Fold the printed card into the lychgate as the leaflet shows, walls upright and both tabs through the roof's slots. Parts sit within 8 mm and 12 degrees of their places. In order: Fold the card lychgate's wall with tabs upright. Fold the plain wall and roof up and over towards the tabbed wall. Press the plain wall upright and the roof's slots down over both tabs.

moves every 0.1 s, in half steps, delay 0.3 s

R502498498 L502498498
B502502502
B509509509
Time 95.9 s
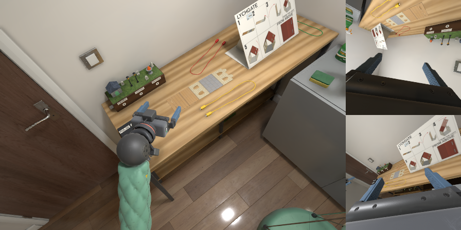C557 R653648415420524555560541569110e805608326 L470642349527539588404502529110e455692197

B517517518
B525525526
B532533532
B537538538
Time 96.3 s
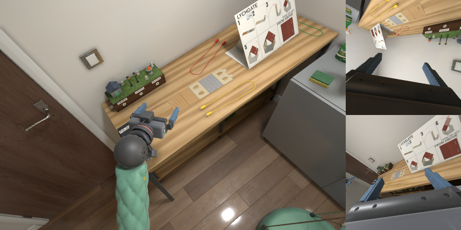C557 R647648416419524554559541570110e802608328 L466641347525539588404501527110e453692196

B540542542
B540542543
B540542542
L503494495 B537539539
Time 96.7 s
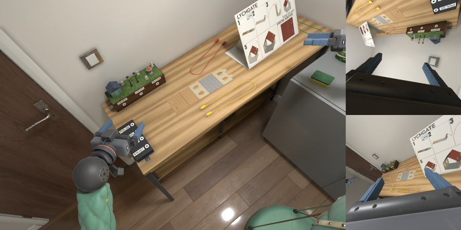C557 R600648421414524544550541576110e764608352 L428643331515539591401502516110e435692177

B533535536
B528529530
B520520520
B511511512
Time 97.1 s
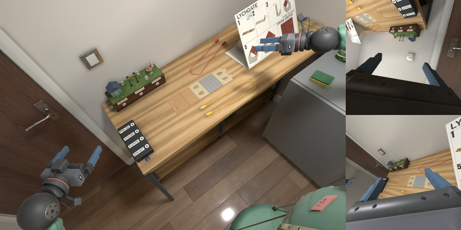C557 R556648419409524534541541582110e726608370 L395642309504539592400502504110e419691157

hold
hold
hold
hold
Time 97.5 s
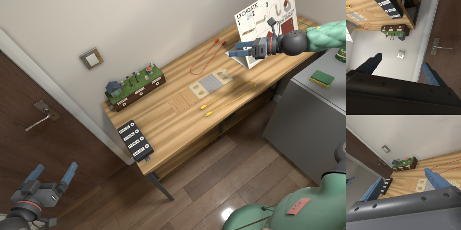C557 R540648417408524530538541583110e713608374 L385642300501539592400502500110e415691150

hold
hold
hold
hold
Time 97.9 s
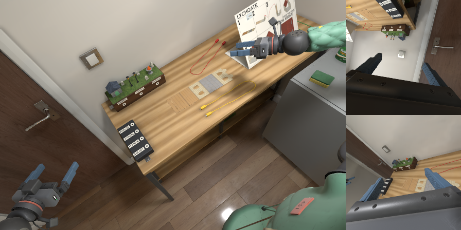C557 R541648417408524530538541583110e713608375 L385642301501539592400502500110e415692151

hold
hold
R502502500500498498500 L510502508501504504500
R500504500502496498497 L522508520501508506492
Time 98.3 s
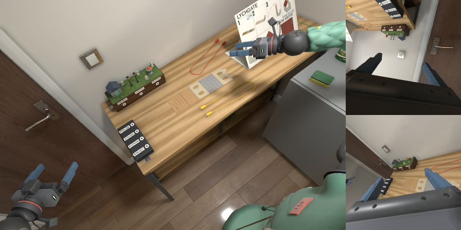C557 R541648417408524530538541583110e713608375 L385642301501539592400502500110e415692151

R500508502503494495500 L540516539502516512500
R503514504505492493494 L560522555502524518484
R503520506506490489500 L577530572503530524500
R504524507506486487495 L588536583503534528493
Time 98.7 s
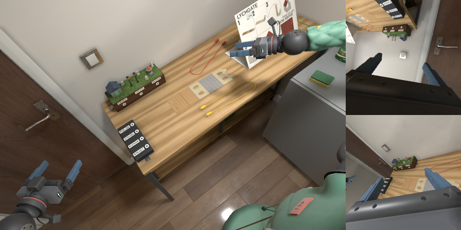C557 R541649417407526528536539585110e712606375 L390644306505539592400497506103e414694155

R504528509507484484500 L591540588503536528500
R504534511507482484494 L591540588503538528492
R503538514509478482500 L592540586503538528500
R505542515510476478494 L590538584505536527492
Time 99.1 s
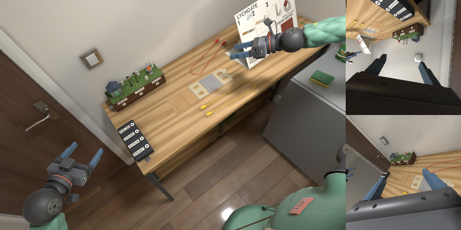C557 R541655420408533520531532589099e707597375 L407652323519539590407478530087e412702171

R505544515512476477500 L590540584505536527500
R503544514512476477494 L590540582503538528492
R505544515510476478500 L590540582504538530500e508520613
R505544515511474475494 L592540586504538530492
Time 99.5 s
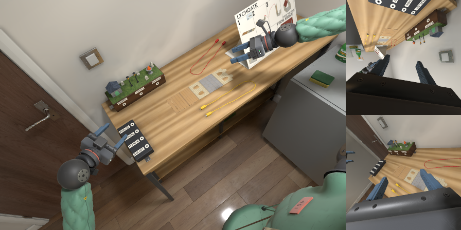C557 R542665424412546508520521596087e697584378 L427662343535542584425459552071e412708192

R505546517511474475500e414452531 L592542586503536528500
R505544517512476477494e413458533 L588540585503536528492
R507544517512476477500e415466533 L588540583504536530500
R507542517510476478494 L585538581503536528492
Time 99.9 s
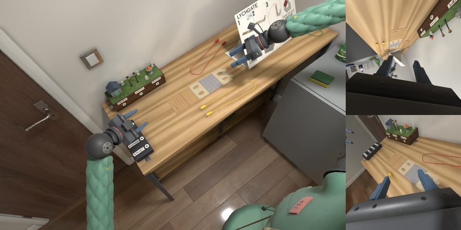C557 R543675428421561496504512599075e683574383 L446671361547549573453444568055e414711215

R508544519511474475500 L590540584504538530500
R508544519511476475494 L588542585506536529492
R507544517512476477500 L585542581505536527500
R507542517512476477494 L586540583503536528492e541482616
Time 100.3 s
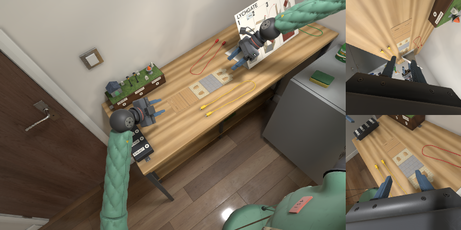C557 R544686432434574488487504599063e667566388 L465680380554559560486435575039e418709238

R508542519512476477500 L583540581504536530500e545476615
R508542519512476477495 L586540583504536530492e549470617
R508538519510478480500 L583540581504536530500e555466614
R505530515509480482497e428510528 L584540583503536528494
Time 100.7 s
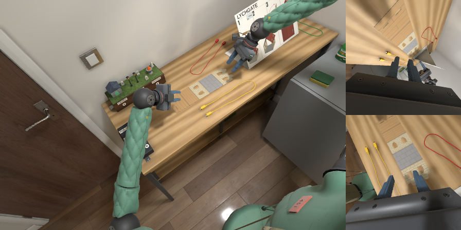C557 R545696437450585484470500595051e650562392 L484690399556569547521434572023e426705262

R507526513507484484500e449520528 L584538583503536528500
R506524511507486486500e465528529 L581538580505534527492
R504518509506488489500e473528528 L574536573505532526500
R503512506504490491497e474524523 L559528562504526522500
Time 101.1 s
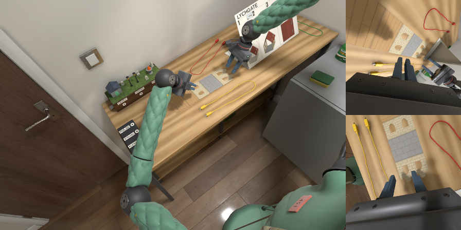C557 R547704441465592483456500590043e637562395 L502700417551579534552440561008e438697284

R502508502505494493500e482524522 L539518541503518516500
R500502500503496495500e490526520 L525508524502510510500
L512502508501504506500
hold
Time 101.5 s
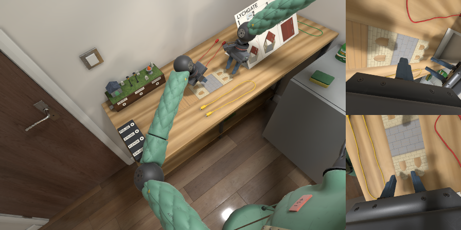C557 R547708443473595484449500586040e634564398 L515707431544586526572449546000e450689300

hold
L500496498
hold
hold
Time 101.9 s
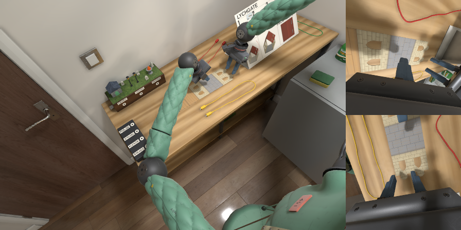C557 R547708444473595484448500586040e634565398 L516708433543587526574450545000e452688302

L501494496
R499494494 L501492494
R499492494
hold
R502496498
L500496498
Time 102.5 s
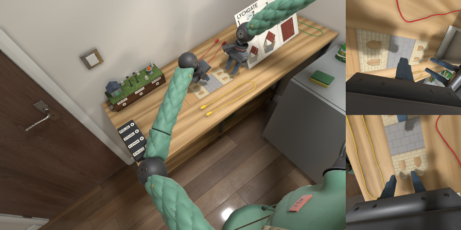C557 R547708443473595484448500586040e635565398 L516707433543587526574450545000e452688302

R502500498 L500500498
R501508496e498528521 L501508496
R501520496e506542529 L503520495
R503532495e505550534 L504532497
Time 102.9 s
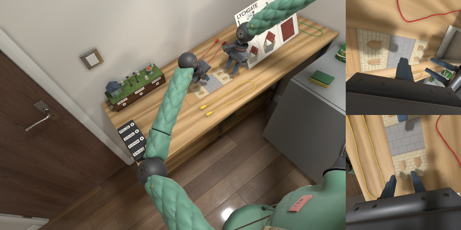C557 R547708443473595484448500586040e635565398 L516707433543587526574450545000e452688302

R504536497e494548534 L504540497
R502532498 L501536496
R499520496 L499524496
R501510494 L499512496
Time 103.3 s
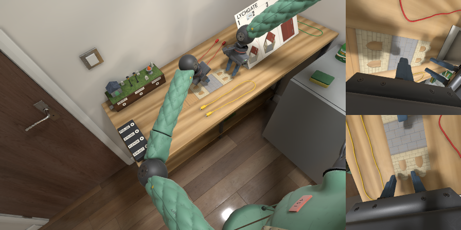C557 R548713443473595484448500586040e637569401 L517712432543587526574450545000e452690301

R501502496 L501504496
hold
hold
hold
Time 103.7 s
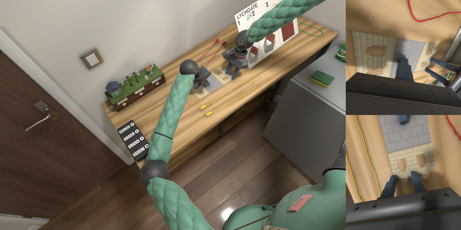C557 R548719443473595484448500586040e636573403 L517718432543587526574450545000e452693300

R500500498500500500476
hold
hold
hold
hold
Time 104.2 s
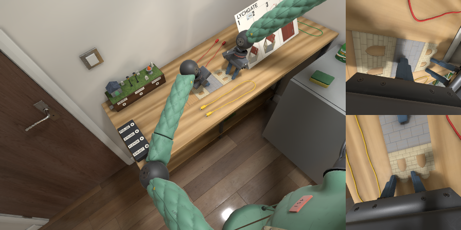C557 R548719443473595484449500586037e636573404 L517718432543587526574450545000e453693300

hold
R501498496500500500494
R501494496
R499488496
R497476494
R495462493
R486450489
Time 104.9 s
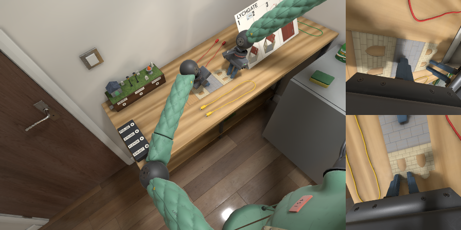C557 R548718443473595484449500586021e636573404 L517718432543587526574450545000e453693300

R476442482
R462438475e489488494
R449446467e499506504
R440458463e499520515
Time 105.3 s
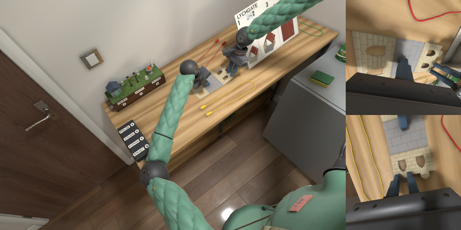C557 R547712442474595484449500586021e637569401 L517718432543587526574450545000e452693300

R446474466e487520517
R456486472e479518516
R472492481e487522519
R486496489e493522518
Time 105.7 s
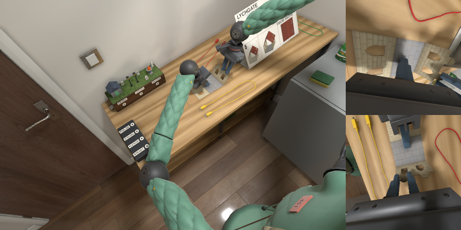C557 R536701436474595484448500586021e636565398 L517718432542587526574450545000e453693300

R497496494e495518515
Re492516512
hold
R499496496502500500510
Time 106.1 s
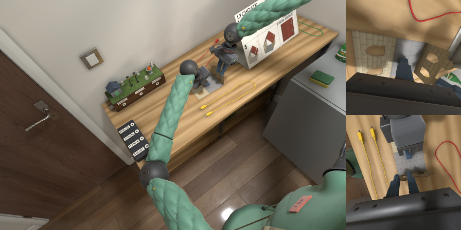C557 R531700433473595484448500586021e635566399 L517718432543587526574450545000e453693300

hold
R501494496500502500517
R503494493500506502500
R508494488502516508512
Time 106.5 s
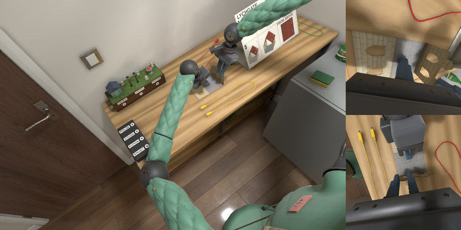C557 R531700433473595484449500586021e635566399 L517718432543587526574450545000e453693300

R514494479505534515500
R521494471506550521510
R524494465507560523500
R526496464507566525511
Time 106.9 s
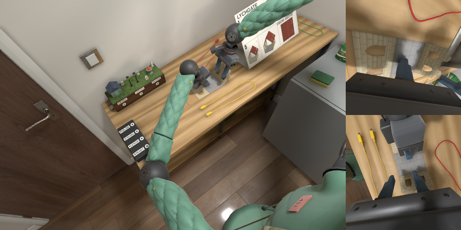C557 R532699432470594486454499589050e637565398 L517718432543587526574450545000e453693300

R526496464507568527500
R523500471507566527510
R517508480505564527500e440488497
R507520493507564527511e468526533
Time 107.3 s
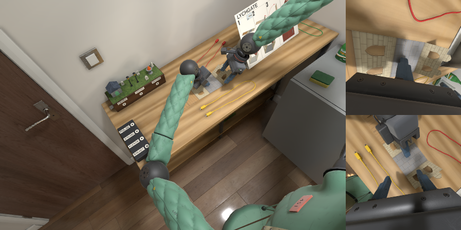C557 R537699425452587510502489599071e633548384 L517718432543587526574450545000e452693300

R501530506507564527500e490562565
R498536511507564525510e511592586
R496538511507564525500e534622599
R496536513507556523503e546640599
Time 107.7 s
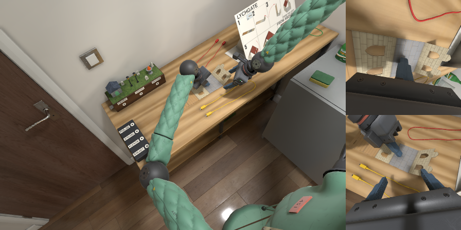C557 R540702422447575539550490586092e626550387 L517718432543587526574450545000e453693301

R491530518505540515500e538626580
R488524521504522509500e515594554
R484522522e494560534
R484518523500502502480e484536522
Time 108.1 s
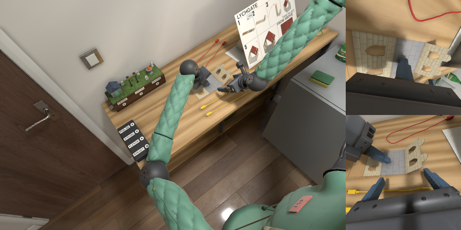C557 R539710424456566561580498560105e633569401 L517718432543587526574450545000e453693300

R487510517e480522514
R492504510500500500460
R496502503500500500460
R500500498502500500460
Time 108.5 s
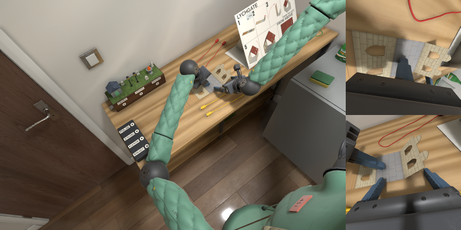C557 R536716430460563567586500551105e634582409 L517718432543587526574450545000e453693300

R502500498502500500463
R502500498500500500460 L502498498
L499492496
R500500498 L492484491498500502500
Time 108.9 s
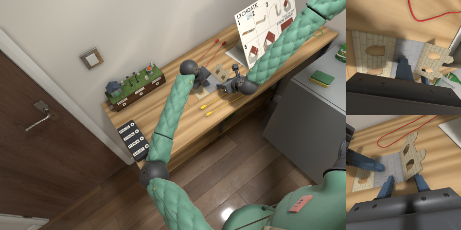C557 R535717431460563567586500551031e633583410 L517718432543587526574450545000e453693300

L476474482497500507500
L453472470494500511500
L426478455489500518500
L409486442484500523500
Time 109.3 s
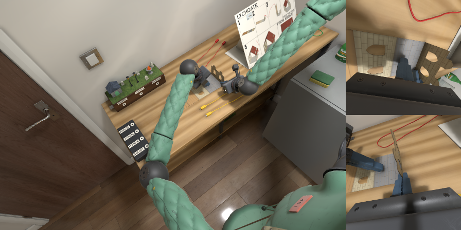C557 R535717431460563567586500551001e634583410 L516716431542587525575452545000e451691300

L398488437483500526500e456462474
L395492435483502526500e460468473
L397492435483502528500
L397492435483500528500
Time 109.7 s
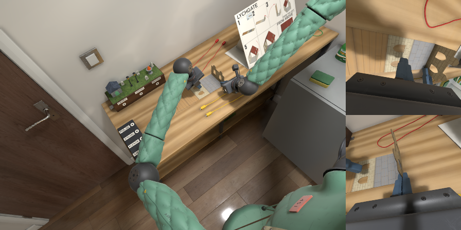C557 R535717431460563567586500551001e634583410 L499713422528594517581467549000e440683294

L402494438485500525500
L410502444486500521500
L425512452489500518500
L448518465492500512500
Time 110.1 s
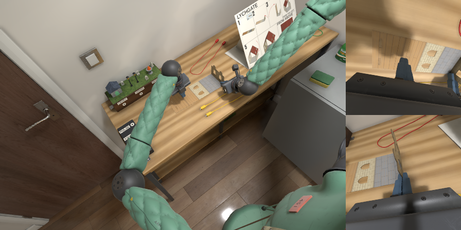C557 R535717431460563567586500551001e634583410 L477712408509599506585489551000e430674286

L467518478495500507500
L484510489
L495504493
hold
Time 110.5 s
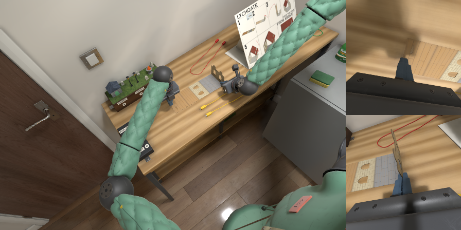C557 R535717431460563567586500551001e634583410 L463714400498600499586502551000e425672281

hold
hold
L500506500e513516512
L502514502
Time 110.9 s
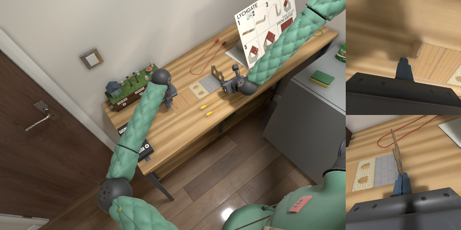C557 R535717431460563567586500551001e634583410 L461716399497600498586503551000e424672280

L504514501
L504506501
L509502502
L513498504
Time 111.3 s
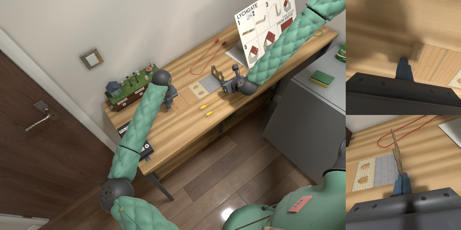C557 R535717431460563567586500551001e634583410 L461719400497600498586503551000e425674280

L513498504
hold
L511492502
L511486502
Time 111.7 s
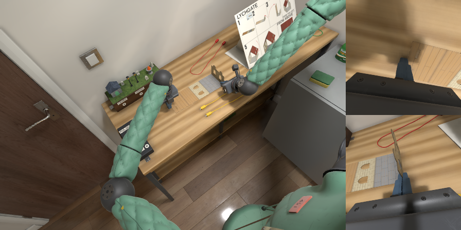C557 R535717431461563567586500551001e634583410 L462719400497600498586504551000e426674281

L510478500
L512470500503502495500
L515460503505502493500
L520454506505500493500
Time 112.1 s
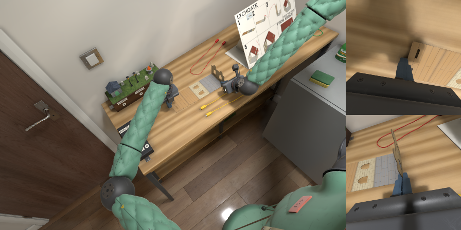C557 R536717432461563567586500551001e634583410 L463717400496600498586504551000e426673282

L526454509503500493500
L531458512503500493500
L534464516
L536470517505502493500
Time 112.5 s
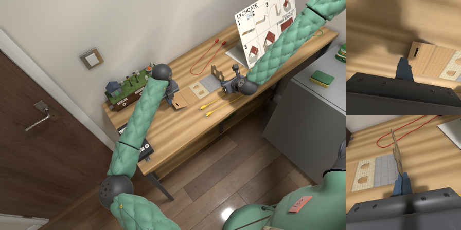C557 R536717432461563567586499550001e634583410 L465709402500600500586500551000e426670283

L536478517509502486500
L531488514514500477500
L525496511517500470500
L520496508520500468500e502562481
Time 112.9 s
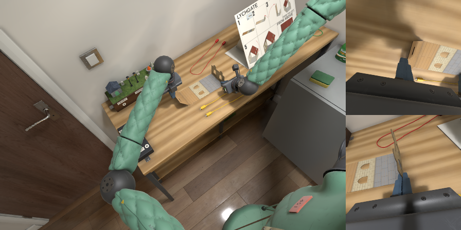C557 R536717432461563567586500551001e634583410 L472702406505600503586494551000e428668286

L518504507522500465500
L515514503520500466500
L511526504519500470500
L511536504517500474500
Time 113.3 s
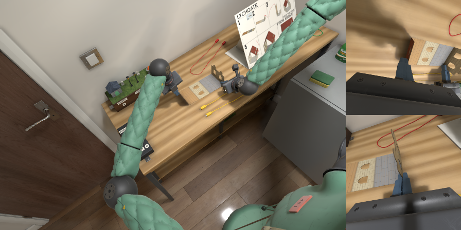C557 R535717431461563567586500551001e634583410 L476702408528595516582468548000e427680281

L511540504511500484500
L508536500506500491500
L504508499
L499482496
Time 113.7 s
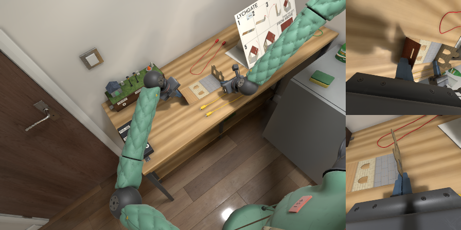C557 R535717431461563567586500551001e634583410 L478710409544586526574449544000e428693275

L502456498
L504444499
L509438504498500502500
L514436507497500505500
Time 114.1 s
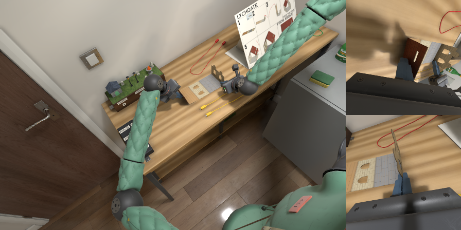C557 R535717431461563567586500551001e634583410 L479708410546585527573447543000e428692275

L525436511497500507500
L534436516497500507510e524462548
L541440521495500507509
L548446525495500507518
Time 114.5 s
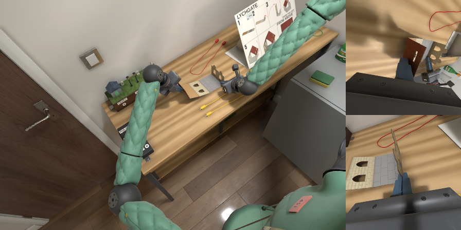C557 R535717431461563567586500551001e634583410 L482695412543587526575450544000e428684280

L557456532495500507500
L564466534495500507516
L571476539496500511500
L573488541494500511500
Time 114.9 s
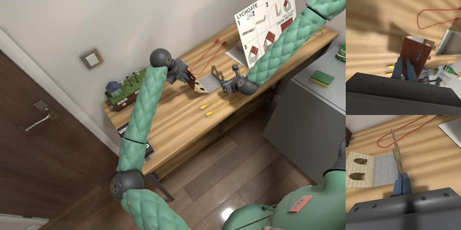C557 R535717431460563567586500551001e634583410 L492684418539590522577455546017e434675291

L564494534494500511500
L550500525496500509500
L525498511
L506498501
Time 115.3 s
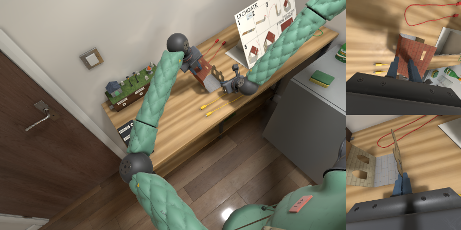C557 R535717431460563567586500551001e634583410 L507682426531593518580464547025e445666303

hold
L502496498500500500500
hold
L502500498
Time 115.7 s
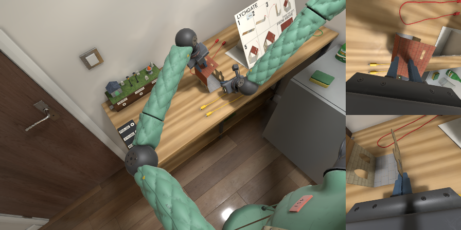C557 R535717431461563567586500551001e633583410 L510682428530594517581466548025e447665306

L500510498497500505500
L500520498496500509500e522504518
L504520501494502511500
L508516500496500509500
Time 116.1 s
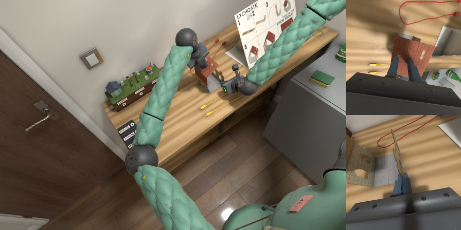C557 R535717431460563567586500551001e634583410 L510683428528595516581467548025e448664306

L511510502497500507500
L511506502497500505500
L509500502497500507500
L506498501496500509524
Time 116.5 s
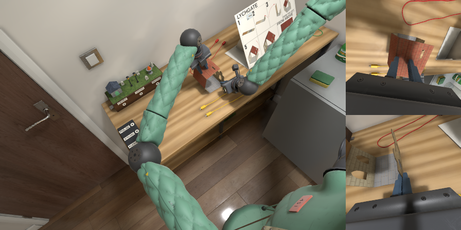C557 R535717431460563567586500551001e634583410 L512687429522597513583474549025e451664309

L504496499491500516500
L502496498486500521540
L497496494489500518537
L488500490496500509540
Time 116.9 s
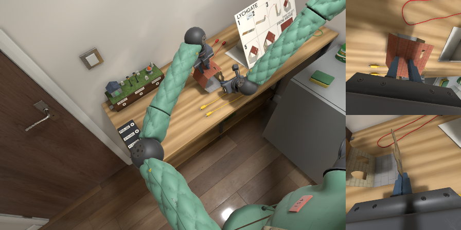C557 R535717431460563567586500551001e634583410 L513688430517598510585481550031e453662311

L481508485504500497500
L478512484506500489508
L484508489504500491500
L497502494503500493500
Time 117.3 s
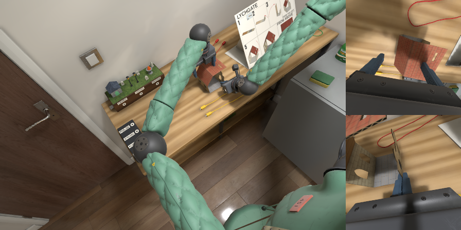C557 R535717431460563567586500551001e633583410 L511689429508600505586491550103e455657312

L511508502509500486500
L515518505517500474500
L513522506520500466500
L513520506520500466493
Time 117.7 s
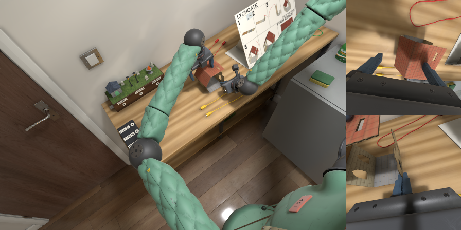C557 R535717431460563567586500551001e633583410 L510691428516598509585482550107e451662309

L513522506520500466500e501586475
L515520505520500468484e505586475
L513512506515500475500e511568484
L515502505511500482500e515542495
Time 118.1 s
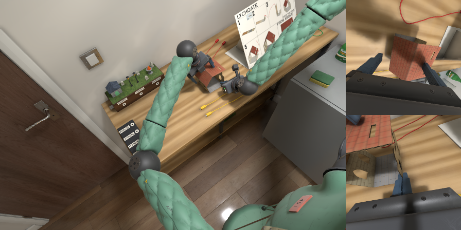C557 R535717431460563567586500551001e634583410 L513696430539589523577455545101e448678303

L515498505507500486500
L511498502506500491500
L506496499503500495497
L502498498
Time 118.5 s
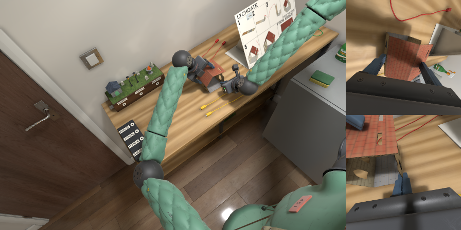C557 R535717431460563567586500551001e634583410 L515698432552580530569439540092e449689299

hold
hold
hold
L500496498500500500495
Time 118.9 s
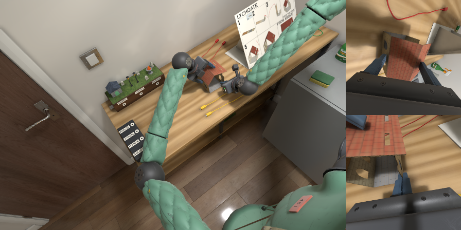C557 R535717431460563567586500551001e634583410 L516698432554578531567437540089e449690299

L499498496500500502500
L499502496
L499504496
L501504496498500500500
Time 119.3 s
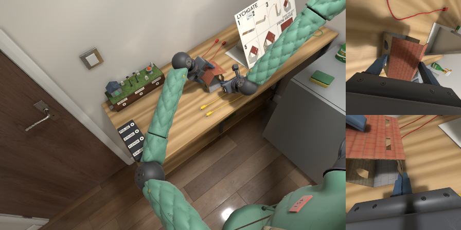C557 R535717431460563567586500551001e634583410 L516698432554578531568438540084e449690299

L504504497498500502500
L506504499499500504500
L506504501495500507500
L509504502494500509500
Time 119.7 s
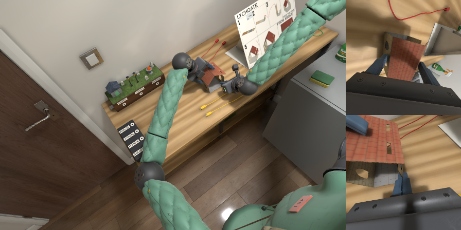C557 R535717431460563567586500551001e634583410 L516699432553579531568439540084e449690299

L509504502496500509500
L506500501497500507500
L504502499497500505500
L504502499
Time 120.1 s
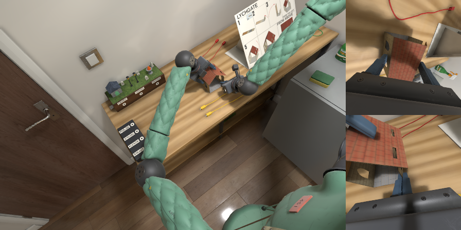C557 R535717431460563567586500551001e634583410 L518701433548583528572444542084e450687302

L504502499500500502500
L504502499500500502500
hold
hold
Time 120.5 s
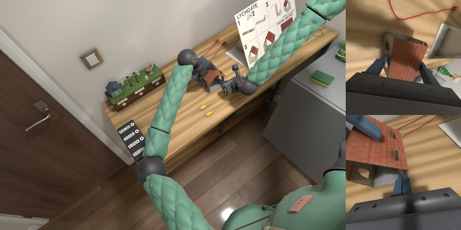C557 R535717431460563567586500551001e634583410 L518702433546585527573447543084e451685303

L502500498
hold
R500496498500500500500
hold
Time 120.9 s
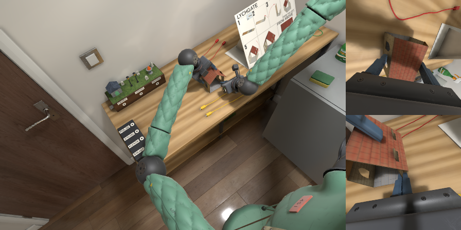C557 R535717431460563567586500551001e634583410 L518702433545585527573447543084e451685303

hold
hold
R499498496500500500510 L499496496
R499498496500498500511 L497494494500500500506
L490486490
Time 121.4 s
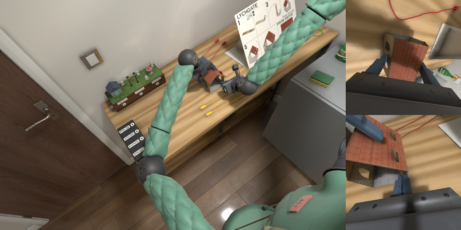C557 R535717431460563567586500551001e634583410 L518702433545585527573447543084e451685303

R500494498500500500508 L485476487500502502511
R503490495 L477460484499502504500
R506486489500500500505 L472446481497500505504
R513476475 L469436480495500507500
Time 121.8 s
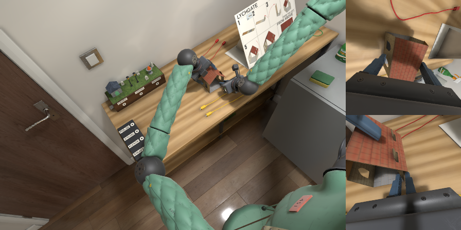C557 R535717431460563567586500551020e634582410 L516700432545585526574448543095e450684302

R521466463500500500504 L469432478496500509504
R528458454 L469430478496500509500
R529458451 L471438479495500507500
R523466461 L478452484495500505500
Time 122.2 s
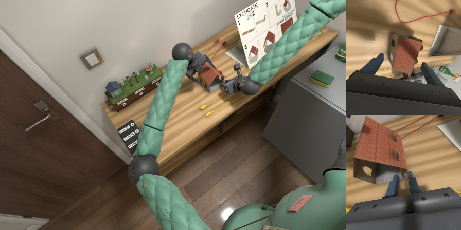C557 R538713427460563566586501551029e638579407 L510688428541588524576453544103e445675301

R513478475 L486468489
R506490487 L491486494498500502500
R501494496 L496494499500500502503
hold
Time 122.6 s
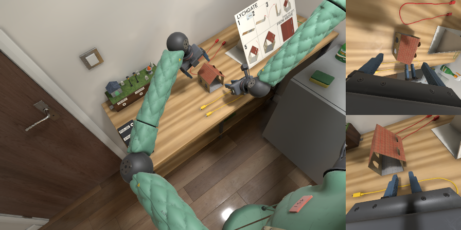C557 R542706419460563566586501551029e643574403 L505678425537590521578457546103e442667301

R502496498
hold
L501496496
hold
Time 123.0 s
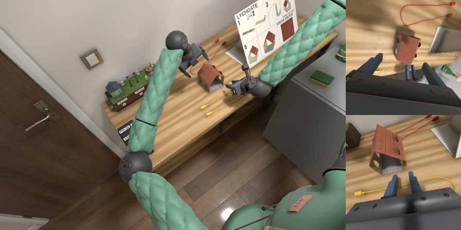C557 R543706419460563566586501551029e643574402 L505678425536591521578458546106e442667301

hold
hold
hold
hold
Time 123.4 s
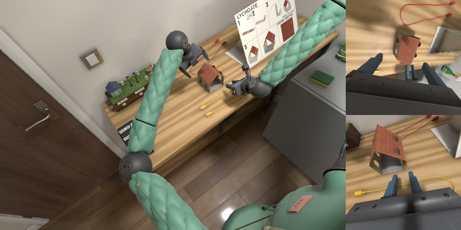C557 R543706419460563566586500551029e643574402 L505678425536591521578458546106e442667301

hold
hold
hold
hold
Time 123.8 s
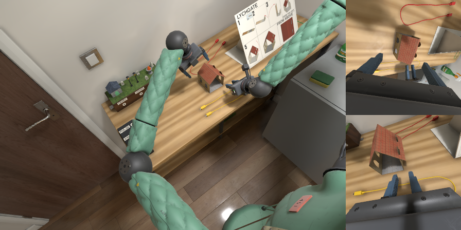C557 R543706419460563566586500551029e643574402 L505678425536591521578458546106e442667301

hold
hold
hold
hold
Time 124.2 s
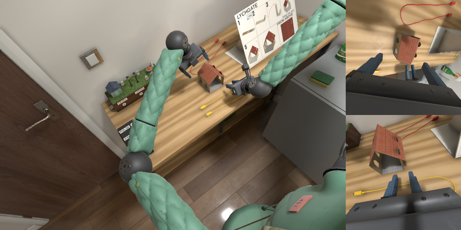C557 R543706419460563566586500551029e643574402 L505678425536591521578458546106e442667301

done
